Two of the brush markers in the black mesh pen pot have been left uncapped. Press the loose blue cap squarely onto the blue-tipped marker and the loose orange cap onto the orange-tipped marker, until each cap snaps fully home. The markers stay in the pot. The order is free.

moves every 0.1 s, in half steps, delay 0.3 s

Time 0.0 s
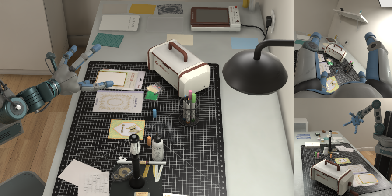C540 R446749589566507575569534436161t500407658i593500658m500593658r407500658e358707547

hold
Ri503500499r497500499
Ri511500495r489500495
Ri518500490r482500490
Ri522500486r478500486
Ri515500490r485500490
Ri512500491r488500491
Ri508500494r492500494
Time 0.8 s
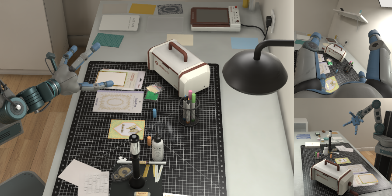C540 R446749589566507575569534436161t500407658i602500653m500593658r398500653e358707547

Ri506500495r494500495
Rt500501500i504500496m500499500r496500496
R511502506492500497500t500512500m500488500
R527504515479500491500
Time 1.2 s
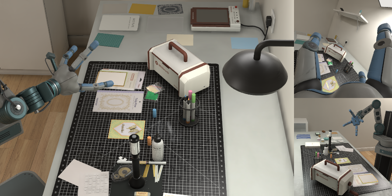C540 R446749589566507575569534436161t500407658i621500641m500593658r379500641e358707547

R542512526463498482500t500511499m500489499
R554520533448494475500t500511499m500490499
R559528535437492471500t500512500m500489500
R558532533433490470500t500512500m500488500
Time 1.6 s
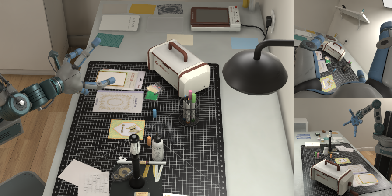C540 R450750591567511574570524433146t500418658i624500638m500583658r376500638e358706548

R550536530433486472500t500513500m500488500
R545536528433482472500t500512500m500488500
R544536524434478474500t500512500m500488500
R542536525435476476500t500512500m500488500
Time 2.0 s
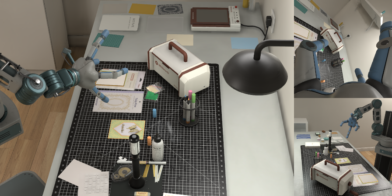C540 R462757598566530569575477438119t500432657i624500638m500570658r376500638e362705554

R539538523436472478500t500512500m500488500
R537538524436470478500t500512500m500488500
R537538522436466480500t500512500m500488500
R535538523437464482500t500512500m500488500
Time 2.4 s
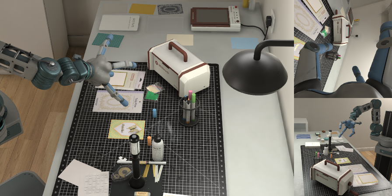C540 R471765604562549562575439473089t500448657i624500638m500556658r376500638e368705558

R534538521440462485500t500512500m500488500
R534540521441458486500t500512500m500487500e550512524
R534542521442454488500t500505500m500487500
R533544519443452490500t500505500m500489500
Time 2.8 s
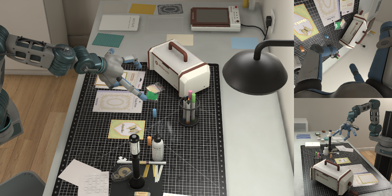C540 R478773608557564552566427517064t500461657i624500638m500544658r376500638e377706563

R534546521446450493500t500504500m500494500
R534548521447450495500t500504499m500496498
R533552519449448496500t500509497i498500502m500488495r502500502
R532556522451444500500t500501500i499500502m500499500r501500502
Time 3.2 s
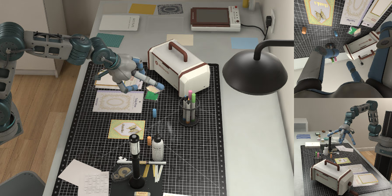C540 R486784612547580537541443571037t500472658i624500638m500528658r376500638e388709569

R531564520452442504500t500498501
R532570522455442505500i501500499r499500499
R529578519464450506500
R527586515472462505500
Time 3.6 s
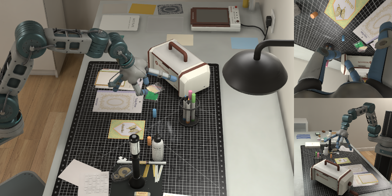C540 R493796616536591522505475597025t500478656i623500639m500522656r377500639e402714579

R519578510484476502500e543544528
R509560507494490500500
R502534499
hold
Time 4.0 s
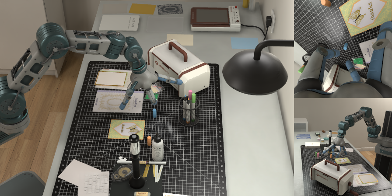C540 R498813620526596509472498596031t500475657i624500638m500525657r376500638e417723590

R501502502
R500500500
hold
hold
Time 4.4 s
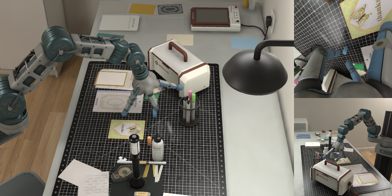C540 R499819620526596509470500595031t500475657i624500638m500525657r376500638e420727592

hold
R500510500
R501522502
R503530501
R503530501m500499500
R500526500t500503499i499500501m500495498r501500501
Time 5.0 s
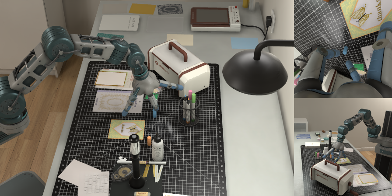C540 R499820620526596509470500595031t500475657i624500638m500525657r376500638e420728592

R500518500t500505500i500500499m500496500r500500499
R498512501t500503499i499500500m500495498r501500500
R500508500t500508496i496500503m500487494r504500503
R500504500t500502499i501500500m500497499r499500500
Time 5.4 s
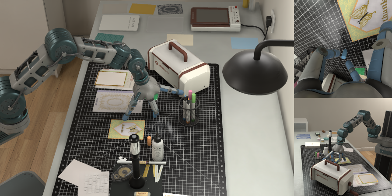C540 R500826620526596509470500595030t500475657i624500638m500524657r376500638e422730593

Rt500507497i499500501m500491496r501500501
Rt500511495i495500504m500486492r505500504
Rt500513493i493500506m500482489r507500506
Rt500511494i493500505m500483490r507500505
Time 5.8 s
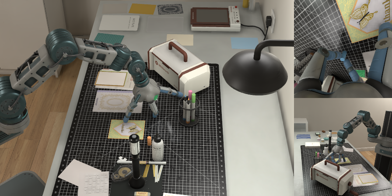C540 R500828620526596509470500595013t500482655i622500640m500515653r378500640e423731593

Rt500510495i493500505r507500505
Ri493500505m500484491r507500505
Ri493500505r507500505
R500496500t500511495i493500505r507500505
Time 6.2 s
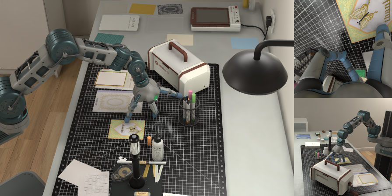C540 R499828620526596509470500595009t500485654i617500644m500513653r383500644e423731593

R501480502i493500504r507500504
R503458501i493500504m500484490r507500504
R507432497499502496500t500511494i492500504m500483490r507500504
R516412496499508492500i492500504r507500503
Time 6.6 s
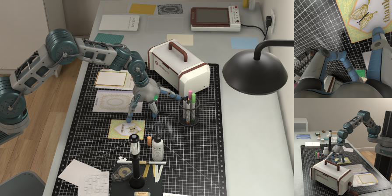C540 R499828620526596509470500595009t500485654i609500649m500513653r392500650e423731593

R526404494501514487500
R538406492502516484500
R554416485504518481500e495494498
R566428483504518481500e506506500
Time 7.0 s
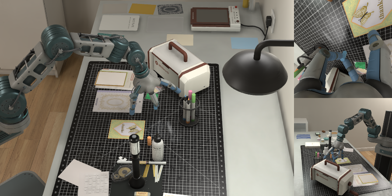C540 R501815620529595508472501596009t500485654i600500654m500513653r400500655e419725593

R576446481504516481500
R581464481502514484500
R567482485502508489500
R547494488502504493500
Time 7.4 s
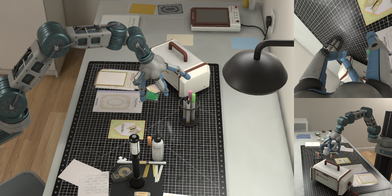C540 R511798618541591506483501599009t500485654i597500656m500513653r403500655e418723592

R523498493
hold
hold
hold
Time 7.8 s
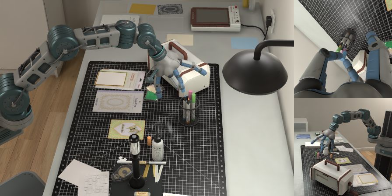C540 R527791614549587504492500600009t500485654i597500656m500513653r403500655e425728594

hold
hold
hold
R501502502497502497500
R497506503493502492500
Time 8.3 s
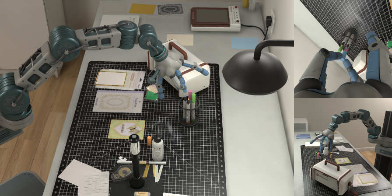C540 R528791614550587504492500600009t500485654i597500656m500513653r403500655e425728594

R494510507491502488500
R494510502495502487500
R495512498498502488500
R497512497499502492500
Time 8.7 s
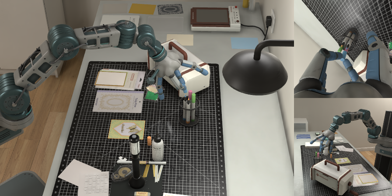C540 R527792614553585501493503600009t500485654i597500656m500513653r403500655e424728595

R498510501500500496500
R498510501
R498510501
R498510501
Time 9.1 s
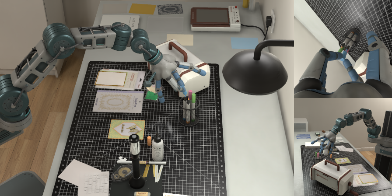C540 R527794614559580499495506600009t500485654i597500656m500513653r403500655e421726595

R498510501
R497510499
R497508499
R500506500
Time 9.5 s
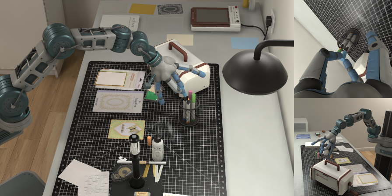C540 R526796614560580499494505600009t500485654i597500656m500513653r403500655e421726595

R503504501
R506502500499500503500
R508500499498500507500
R511500500499500515500
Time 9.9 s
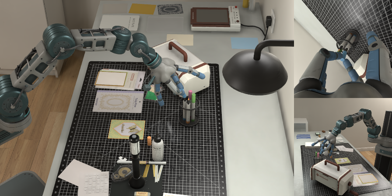C540 R526798614560580499494505600009t500485654i597500656m500513653r403500655e421727595

R511498502500500522500
R514498503498500529500
R514498503497500531500
R513500501498500527500
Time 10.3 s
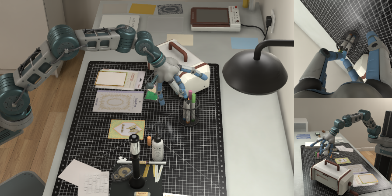C540 R528798614553585499494505600009t500485654i597500656m500513653r403500655e424729596

R509500501498500522500
R502502499499500513500
R496506501
R497506497500502500500
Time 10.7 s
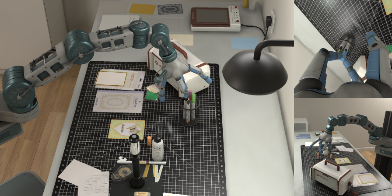C540 R530798614535594497492506600009t500485654i597500656m500513653r403500655e436738604

R499506498
R501508502499500503500
R502506499
R502504499499500503500
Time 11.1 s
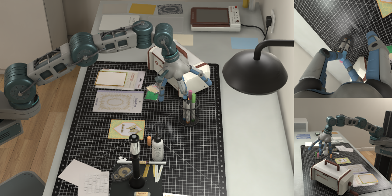C540 R530799614531595497492506600009t500485654i597500656m500513653r403500655e439743607

hold
hold
R500500500
Rm500485491
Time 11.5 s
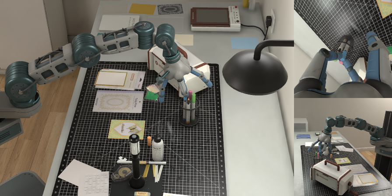C540 R530801614529596496492506600009t500485654i597500656m500513653r403500655e440746609

Rt500505498m500493497
Rt500499500m500501500
Rt500497500m500502500
hold
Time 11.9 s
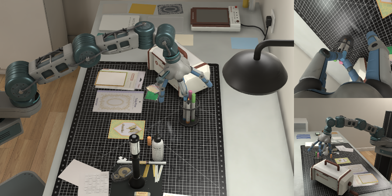C540 R530801614529596496492506600009t500485654i597500656m500513653r403500655e441746609

hold
Rt500499500i503500498m500502500r497500498
R500498500
Rt500498501i511500494m500504501r490500495
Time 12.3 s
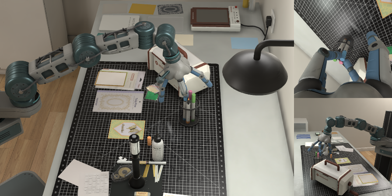C540 R530801614529596496492506600014t500482655i597500656m500515654r403500655e441746609

Rt500497502i513500493m500505502r488500494
R500498500t500496502i518500489m500506503r483500490
R500492500504500499500t500496502i515500490
R499486498509500495500t500500501i513500490m500502502r486500489
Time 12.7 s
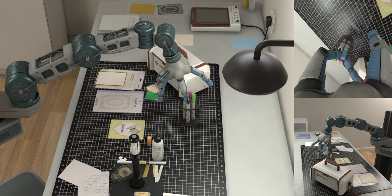C540 R530801614529596496492506600018t500481655i604500652m500518654r397500652e441746609

R498482494510500492500t500503501m500498501e480478450
R496482495510500492500t500504500m500496500r494500495e482484453
R498488501507498495500t500505500m500496500
Rt500505500m500495500
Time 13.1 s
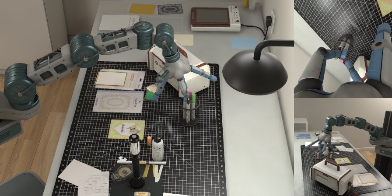C540 R530799614531595499493503600026t500478657i621500641m500523657r380500641e439744606

Rt500505500
Rt500505500m500496500
Rt500505500m500495500
Rt500505500
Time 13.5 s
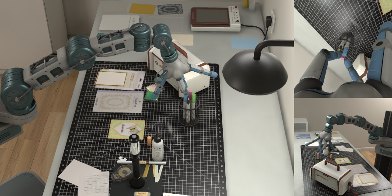C540 R530797614534594503492500600015t500484658i624500638m500517657r376500638e437742599

Rt500505500m500495500
Rt500505500m500495500
Rt500504500m500495500
R500502500m500495500
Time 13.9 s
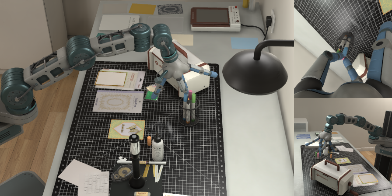C540 R530797614534594503492499600004t500490658i624500638m500513657r376500638e437742599

R502504499t500504498i499500500m500495498r501500501
R502508499i498500502r503500502
R500510500499502498500t500503498i496500503r503500502
R500512500i496500504r503500503
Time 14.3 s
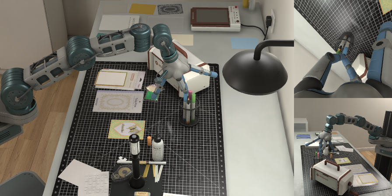C540 R530797614534594503492499600000t500493658i624500638m500509658r376500638e437742599

R500510500500500500500m500496498r503500503
R500514500t500502499m500497499r502500502
R501518502i501500499
R498522501t500503500i502500498r499500499
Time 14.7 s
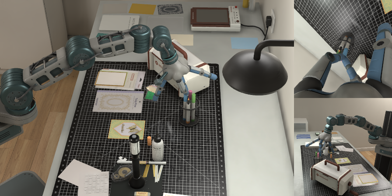C540 R530799614535594503493500600000t500493658i620500642m500509658r379500641e437742599

R498526501r499500499
R500532500t500503499
R500538500t500501499i501500499
R500540500
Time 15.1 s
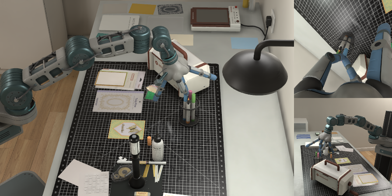C540 R530799614536593503493499600000t500494658i620500642m500509658r380500642e437742599

R499544498
R500548500
R500504500500500504500
hold
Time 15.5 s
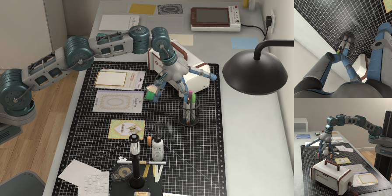C540 R530799614537593503492499600000t500494657i621500641m500509658r380500642e436742598

Rt500503500
Rt500503499
Rt500502499
Rt500501499i501500499r499500499
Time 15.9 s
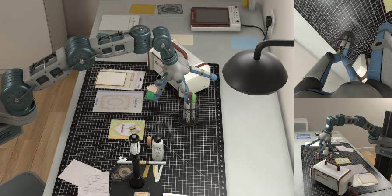C540 R531799614536593503493499600000t500494658i621500641m500509658r380500642e436742599

R498504501499500503500
R498502501
R501494502
R500484500
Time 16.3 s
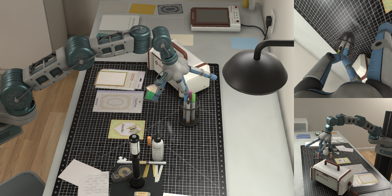C540 R530799614535593503493499600000t500494658i622500640m500509658r380500641e436742599

R500482500
hold
hold
R500500500
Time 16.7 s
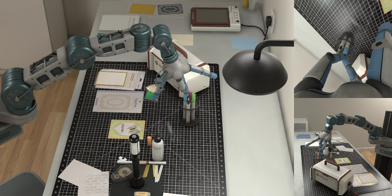C540 R530797614535594503493500600000t500494658i622500640m500509658r379500641e437741599

hold
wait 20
R489490489t500500499m500498498
R474482478499502503500t500493500i501500499m500505499r499500499
R453482456500506504500t500483501i502500498m500513499r497500498
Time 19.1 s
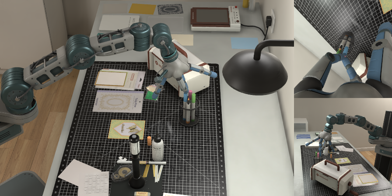C540 R530796614535594503493500600000t500494658i622500640m500509658r379500641e437741600

R438494445501510504500t500483500m500515500
R426504432501512504500m500512500r498500498e437450437
R424514431500512506500e436460441
R425526435500512506500e444466449
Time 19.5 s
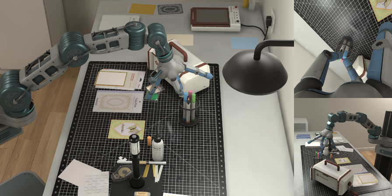C540 R523794608533594501496500600015t500482659i623500639m500516657r377500639e432735595

R429534438500510506500
R434546440500510506500
R440558446500510504500
R452570459500508504500
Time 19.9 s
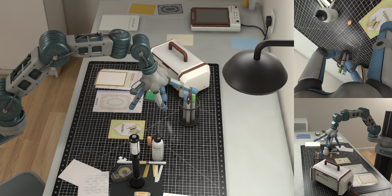C540 R507798593531595499505500600032t500475658i624500638m500525657r376500638e419725583

R464574469
R480566482501502502500
R491548493
R497524499
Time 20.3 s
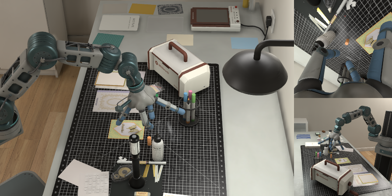C540 R496811582528596497511500599032t500475658i624500638m500525657r376500638e411722575

hold
hold
hold
hold
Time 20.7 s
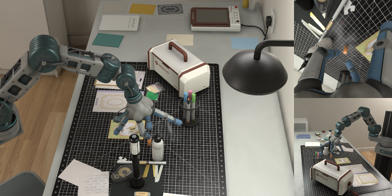C540 R494819581527596497511500599032t500475658i624500638m500525657r376500638e412724574

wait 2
R500510500
R501522502
R501530502e508518499
R501530502t500501500m500499500
R500526500t500504498i499500501m500494498r501500501
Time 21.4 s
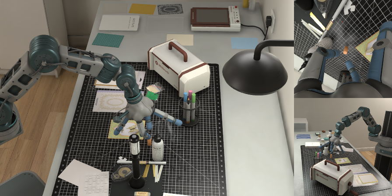C540 R494820580527596497511500599032t500475658i624500638m500525657r376500638e412725574

R501520502t500505500i500500499m500495500r501500500
R500514500t500505498i499500501m500493497r501500501
Rt500502501i501500499m500499501r499500499
R500504500t500505498i498500502m500492497r501500501
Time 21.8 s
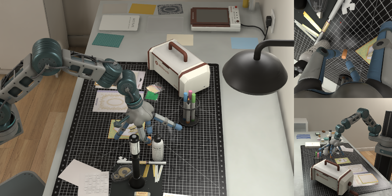C540 R494826581527596497511500599029t500476657i624500638m500524657r376500638e414728574

Rt500498501i500500499m500503501r500500499
Rt500504498i499500501m500495498r501500501
R500498500t500502501i501500499m500499502r499500499
Rm500499502
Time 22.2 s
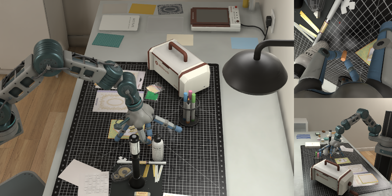C540 R494828581527596497511500599019t500481657i624500638m500519656r376500638e415729574

Rt500502502m500499502
Rt500505498i499500501m500492496r501500501
Rt500511494i496500504m500482490r504500504
Rt500512493i493500506m500481489r507500506
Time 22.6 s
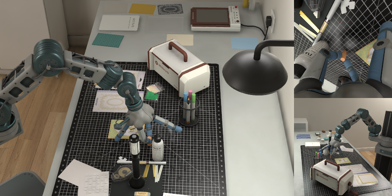C540 R494828581527596497511500599014t500483657i624500638m500517657r376500638e415729574

Rt500509495i493500506m500485492r507500506
Ri493500506r507500505
Ri493500505m500486493r507500505
R500488500t500513493i494500505m500479488r507500505
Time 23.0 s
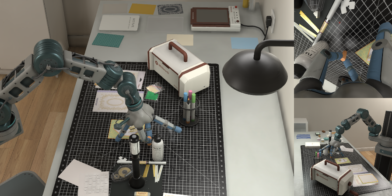C540 R494828581527596497511500599009t500486656i621500641m500514656r379500641e415729574

R501470502t500515492i495500504m500477486r507500505
R509446507499500498500i494500504r507500505
R521424515499498496500i498500501r507500504
R532414528500494494500r504500502
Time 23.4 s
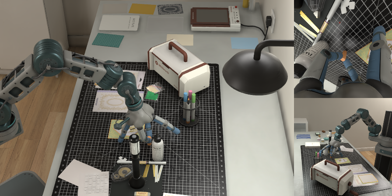C540 R494827581527596497511500599009t500486656i612500648m500514656r388500648e415728574

R543416535500492489500i498500501
R555424541499490487500i495500503r504500502
R564432548499490486500
R569444555500488483500i496500502r505500502e523514527
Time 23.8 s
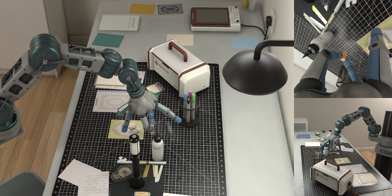C540 R498813584530595497510500600008t500486656i608500651m500514656r396500653e412724576

R573452555499488481500e529520530
R573462555498490484500i498500501r503500501e535526536
R574472559499492486500i497500501
R565484552500494489500
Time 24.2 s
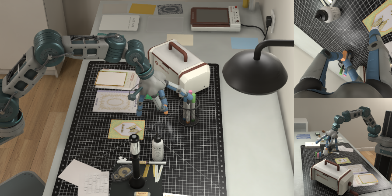C540 R511798595540592500502499600008t500486656i604500653m500514656r400500655e416724581

R548492535i497500501
R530498521i497500501
R512500508499500498500
R503500501
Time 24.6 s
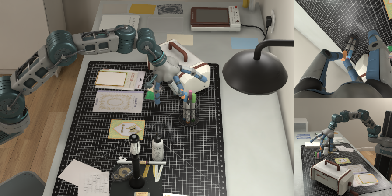C540 R527791606548587502495500600008t500486656i600500654m500514656r402500655e425730590

hold
R500500500499500498500
hold
hold
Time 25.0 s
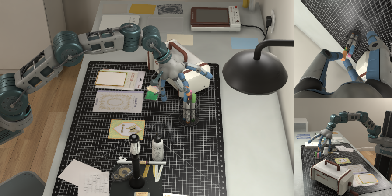C540 R530791609549587502495500600008t500486656i597500655m500514656r402500655e428733593

hold
hold
R498502501500500496500
R496508501502500489500
R494510500501500487500
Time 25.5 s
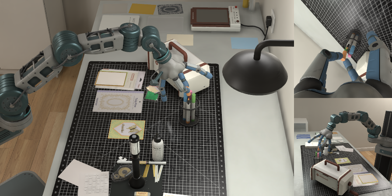C540 R531791609550587502495501600008t500486656i597500656m500514656r402500655e428732593

R494510500501500487500
R496510501502500489500
R496512500500500494500
R497510499
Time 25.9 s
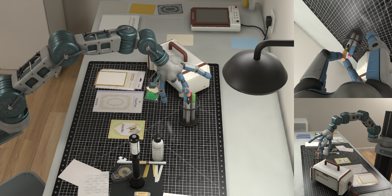C540 R530792609555583503495500600008t500486656i597500656m500514656r402500655e424731591

R500510500
R500510500
R498510501
R496510501
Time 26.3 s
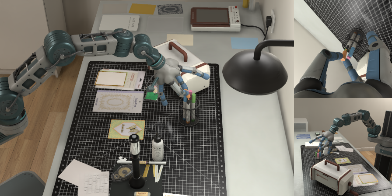C540 R529795609560580503495500600008t500486656i597500656m500514656r402500655e422730590

R496510500
R499508498
R502506499
R504504500
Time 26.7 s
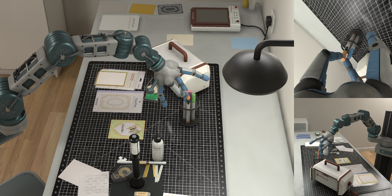C540 R529797609560580503495500600008t500486656i597500656m500514656r402500655e422730590

R507502502501500504500
R511498500499500509500
R513496501498500518500
R511498502499500526500
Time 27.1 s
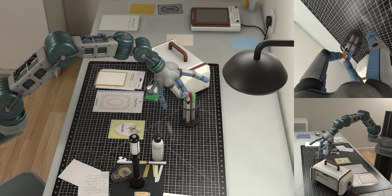C540 R529798609560580503495500600008t500486656i597500656m500514656r402500655e422731590

R513498501499500530500
R513498501498500529500
R510500503500500522500
R502502499499500513500
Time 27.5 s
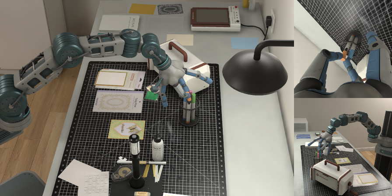C540 R531798609549587503495500600008t500486656i597500656m500514656r402500655e429735593

R499502496498500507500
R497502499500500504500
hold
hold
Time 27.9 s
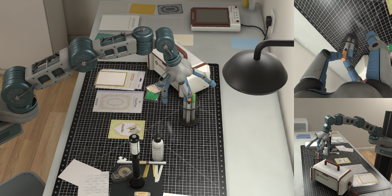C540 R533798610535594502494500600008t500486656i597500655m500514656r402500655e439744599

Rt500514492
Rt500507496m500489494
Rt500499500m500501500
Rt500498500m500502500
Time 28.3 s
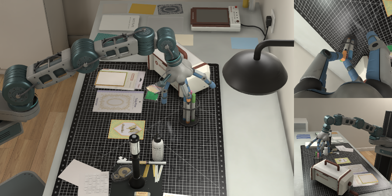C540 R532798609532595502494500600008t500486656i597500655m500514656r402500655e440746600

Rt500498500m500503500
hold
Rt500499500i502500499r498500499
Rt500499500i506500497r494500497
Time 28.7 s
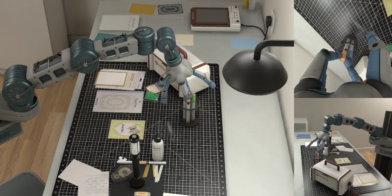C540 R532798609532595502494500600013t500484656i597500655m500516657r402500655e440746600

Rt500498501i516500491m500502501r486500492
Rt500498501i518500489r485500491
R500498500t500498501m500502501r486500491
R500494500501500497500i511500492r489500492
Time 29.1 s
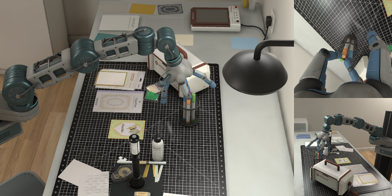C540 R532798609532595502494500600016t500483656i601500654m500517656r399500654e440746600

R500488500500500496500t500501500i510500492m500499500r489500491
R500482500500500494500t500505500m500496500
R500482500502500493500
R502488499t500505500m500496500
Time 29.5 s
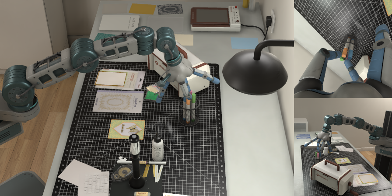C540 R533798610534594502494500600019t500481657i618500643m500519657r383500643e440745600

R501494497501500497500t500505500m500495500
R501500502499500498500t500505500
Rt500505500m500495500
Rt500505500m500495500
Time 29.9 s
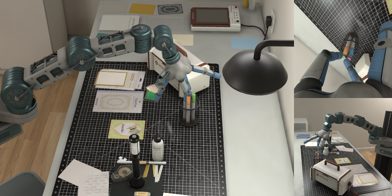C540 R533794609537593503495499600009t500487657i624500638m500515657r376500638e438741598

Rt500504500m500495500
Rt500501500m500499500
Rt500506496i498500502m500491495r501500501
Rt500505498i494500505m500494497r503500503
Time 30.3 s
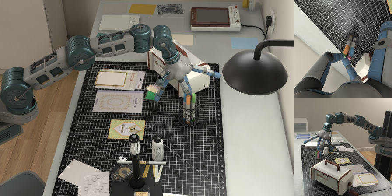C540 R533794609538593502495500600000t500492658i624500638m500510658r376500638e437741598

R500504500501500502500i493500506r504500504
R498508501500500504500i494500505r505500504
R498510501i494500505r507500505
R499510503i495500504m500494497r507500505
R500510500t500503498
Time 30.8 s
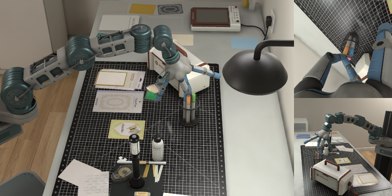C540 R533795609537593502495500600000t500494658i620500642m500509658r379500640e437741598

R500512500i499500500
R500512500t500502498m500495497r502500502
R500510500i500500499m500496498r500500501
R500516500t500501499i501500499m500497498r499500499
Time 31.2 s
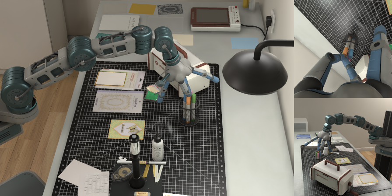C540 R533797609536593502495500600000t500494658i614500647m500509658r386500646e438742598

R500520500i502500499r498500498
R499524498t500499500i503500498m500497498r496500496
R500528500i503500498m500497499r496500497e505516496
R499532503500500504500i503500498m500498499
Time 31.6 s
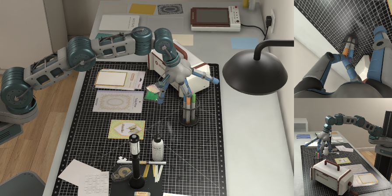C540 R533798609537593502495500600000t500495656i613500646m500510658r386500647e438742598

R499534503m500497499
R499536503t500498502i502500498r499500499
R500542500r497500497
R499546498t500498502i501500499
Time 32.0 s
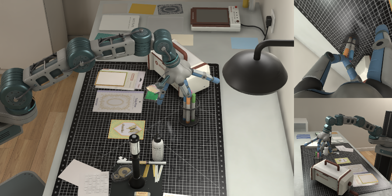C540 R533799609538593502495500600000t500496655i616500644m500511658r382500643e438743597

R504504500501500502500i501500499
R502504499500500504500m500495498
R503508501t500500501
Rt500500501
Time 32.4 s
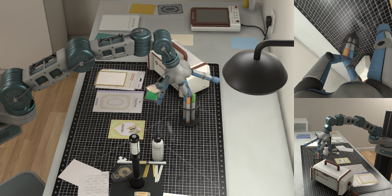C540 R533799609538592502495500600000t500497654i619500642m500512658r379500641e438743597

hold
hold
R496504501500500504500m500495498
R498500501
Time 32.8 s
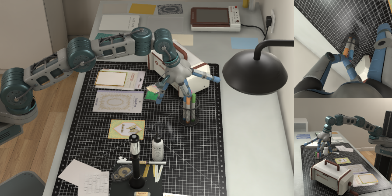C540 R533798609537593502495500600000t500496656i619500642m500511658r379500641e438743598

R501492502
R499484498
R500484500
hold
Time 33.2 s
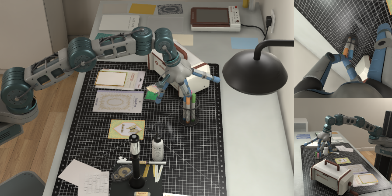C540 R533798609535593502495500600000t500495657i620500642m500511658r379500641e438743599

hold
hold
R494482500501500497500t500500501m500497499
R485462499t500480507i502500499m500516505r499500499
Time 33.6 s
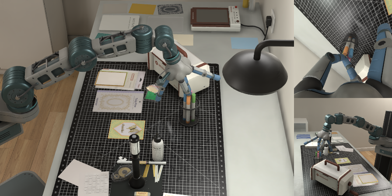C540 R533796609535594502495500600000t500495657i620500642m500511658r379500641e439743599

R461446498500500496500t500448509i503500498m500554507r498500498
R439442498500500496500t500425501i504500497m500574501
R419442495500500494500t500434493m500561496r498500498
R410450494500500494500m500540491e402428459
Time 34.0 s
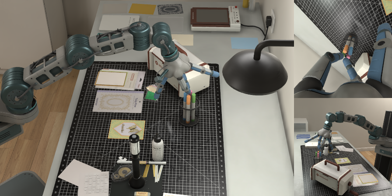C540 R530791609537593502495500600015t500483662i621500641m500518661r378500640e437740598

R409460497500498494500
R412468495500498496500
R431478499501500497500
R454486498
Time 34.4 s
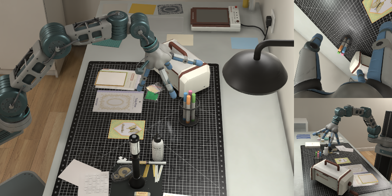C540 R513779608542591502495500600160t500409659i624500639m500588660r376500638e419723591

R478494500
R494500500
hold
hold
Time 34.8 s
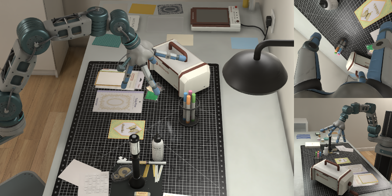C540 R500774607545589502495500600161t500407658i624500638m500593658r376500638e403714584

hold
hold
hold
hold
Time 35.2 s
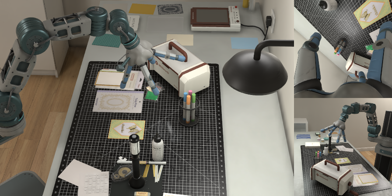C540 R500775607544590503495500600161t500407658i624500638m500593658r376500638e403714584

hold
hold
hold
hold
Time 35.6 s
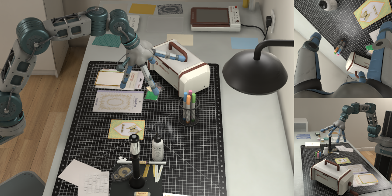C540 R500775607544590503495500600161t500407658i624500638m500593658r376500638e403714584

hold
hold
hold
hold
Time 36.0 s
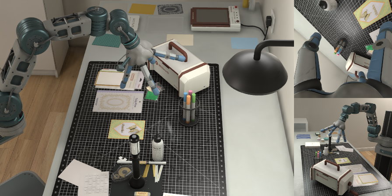C540 R500775607544590503495500600161t500407658i624500638m500593658r376500638e403714584

done
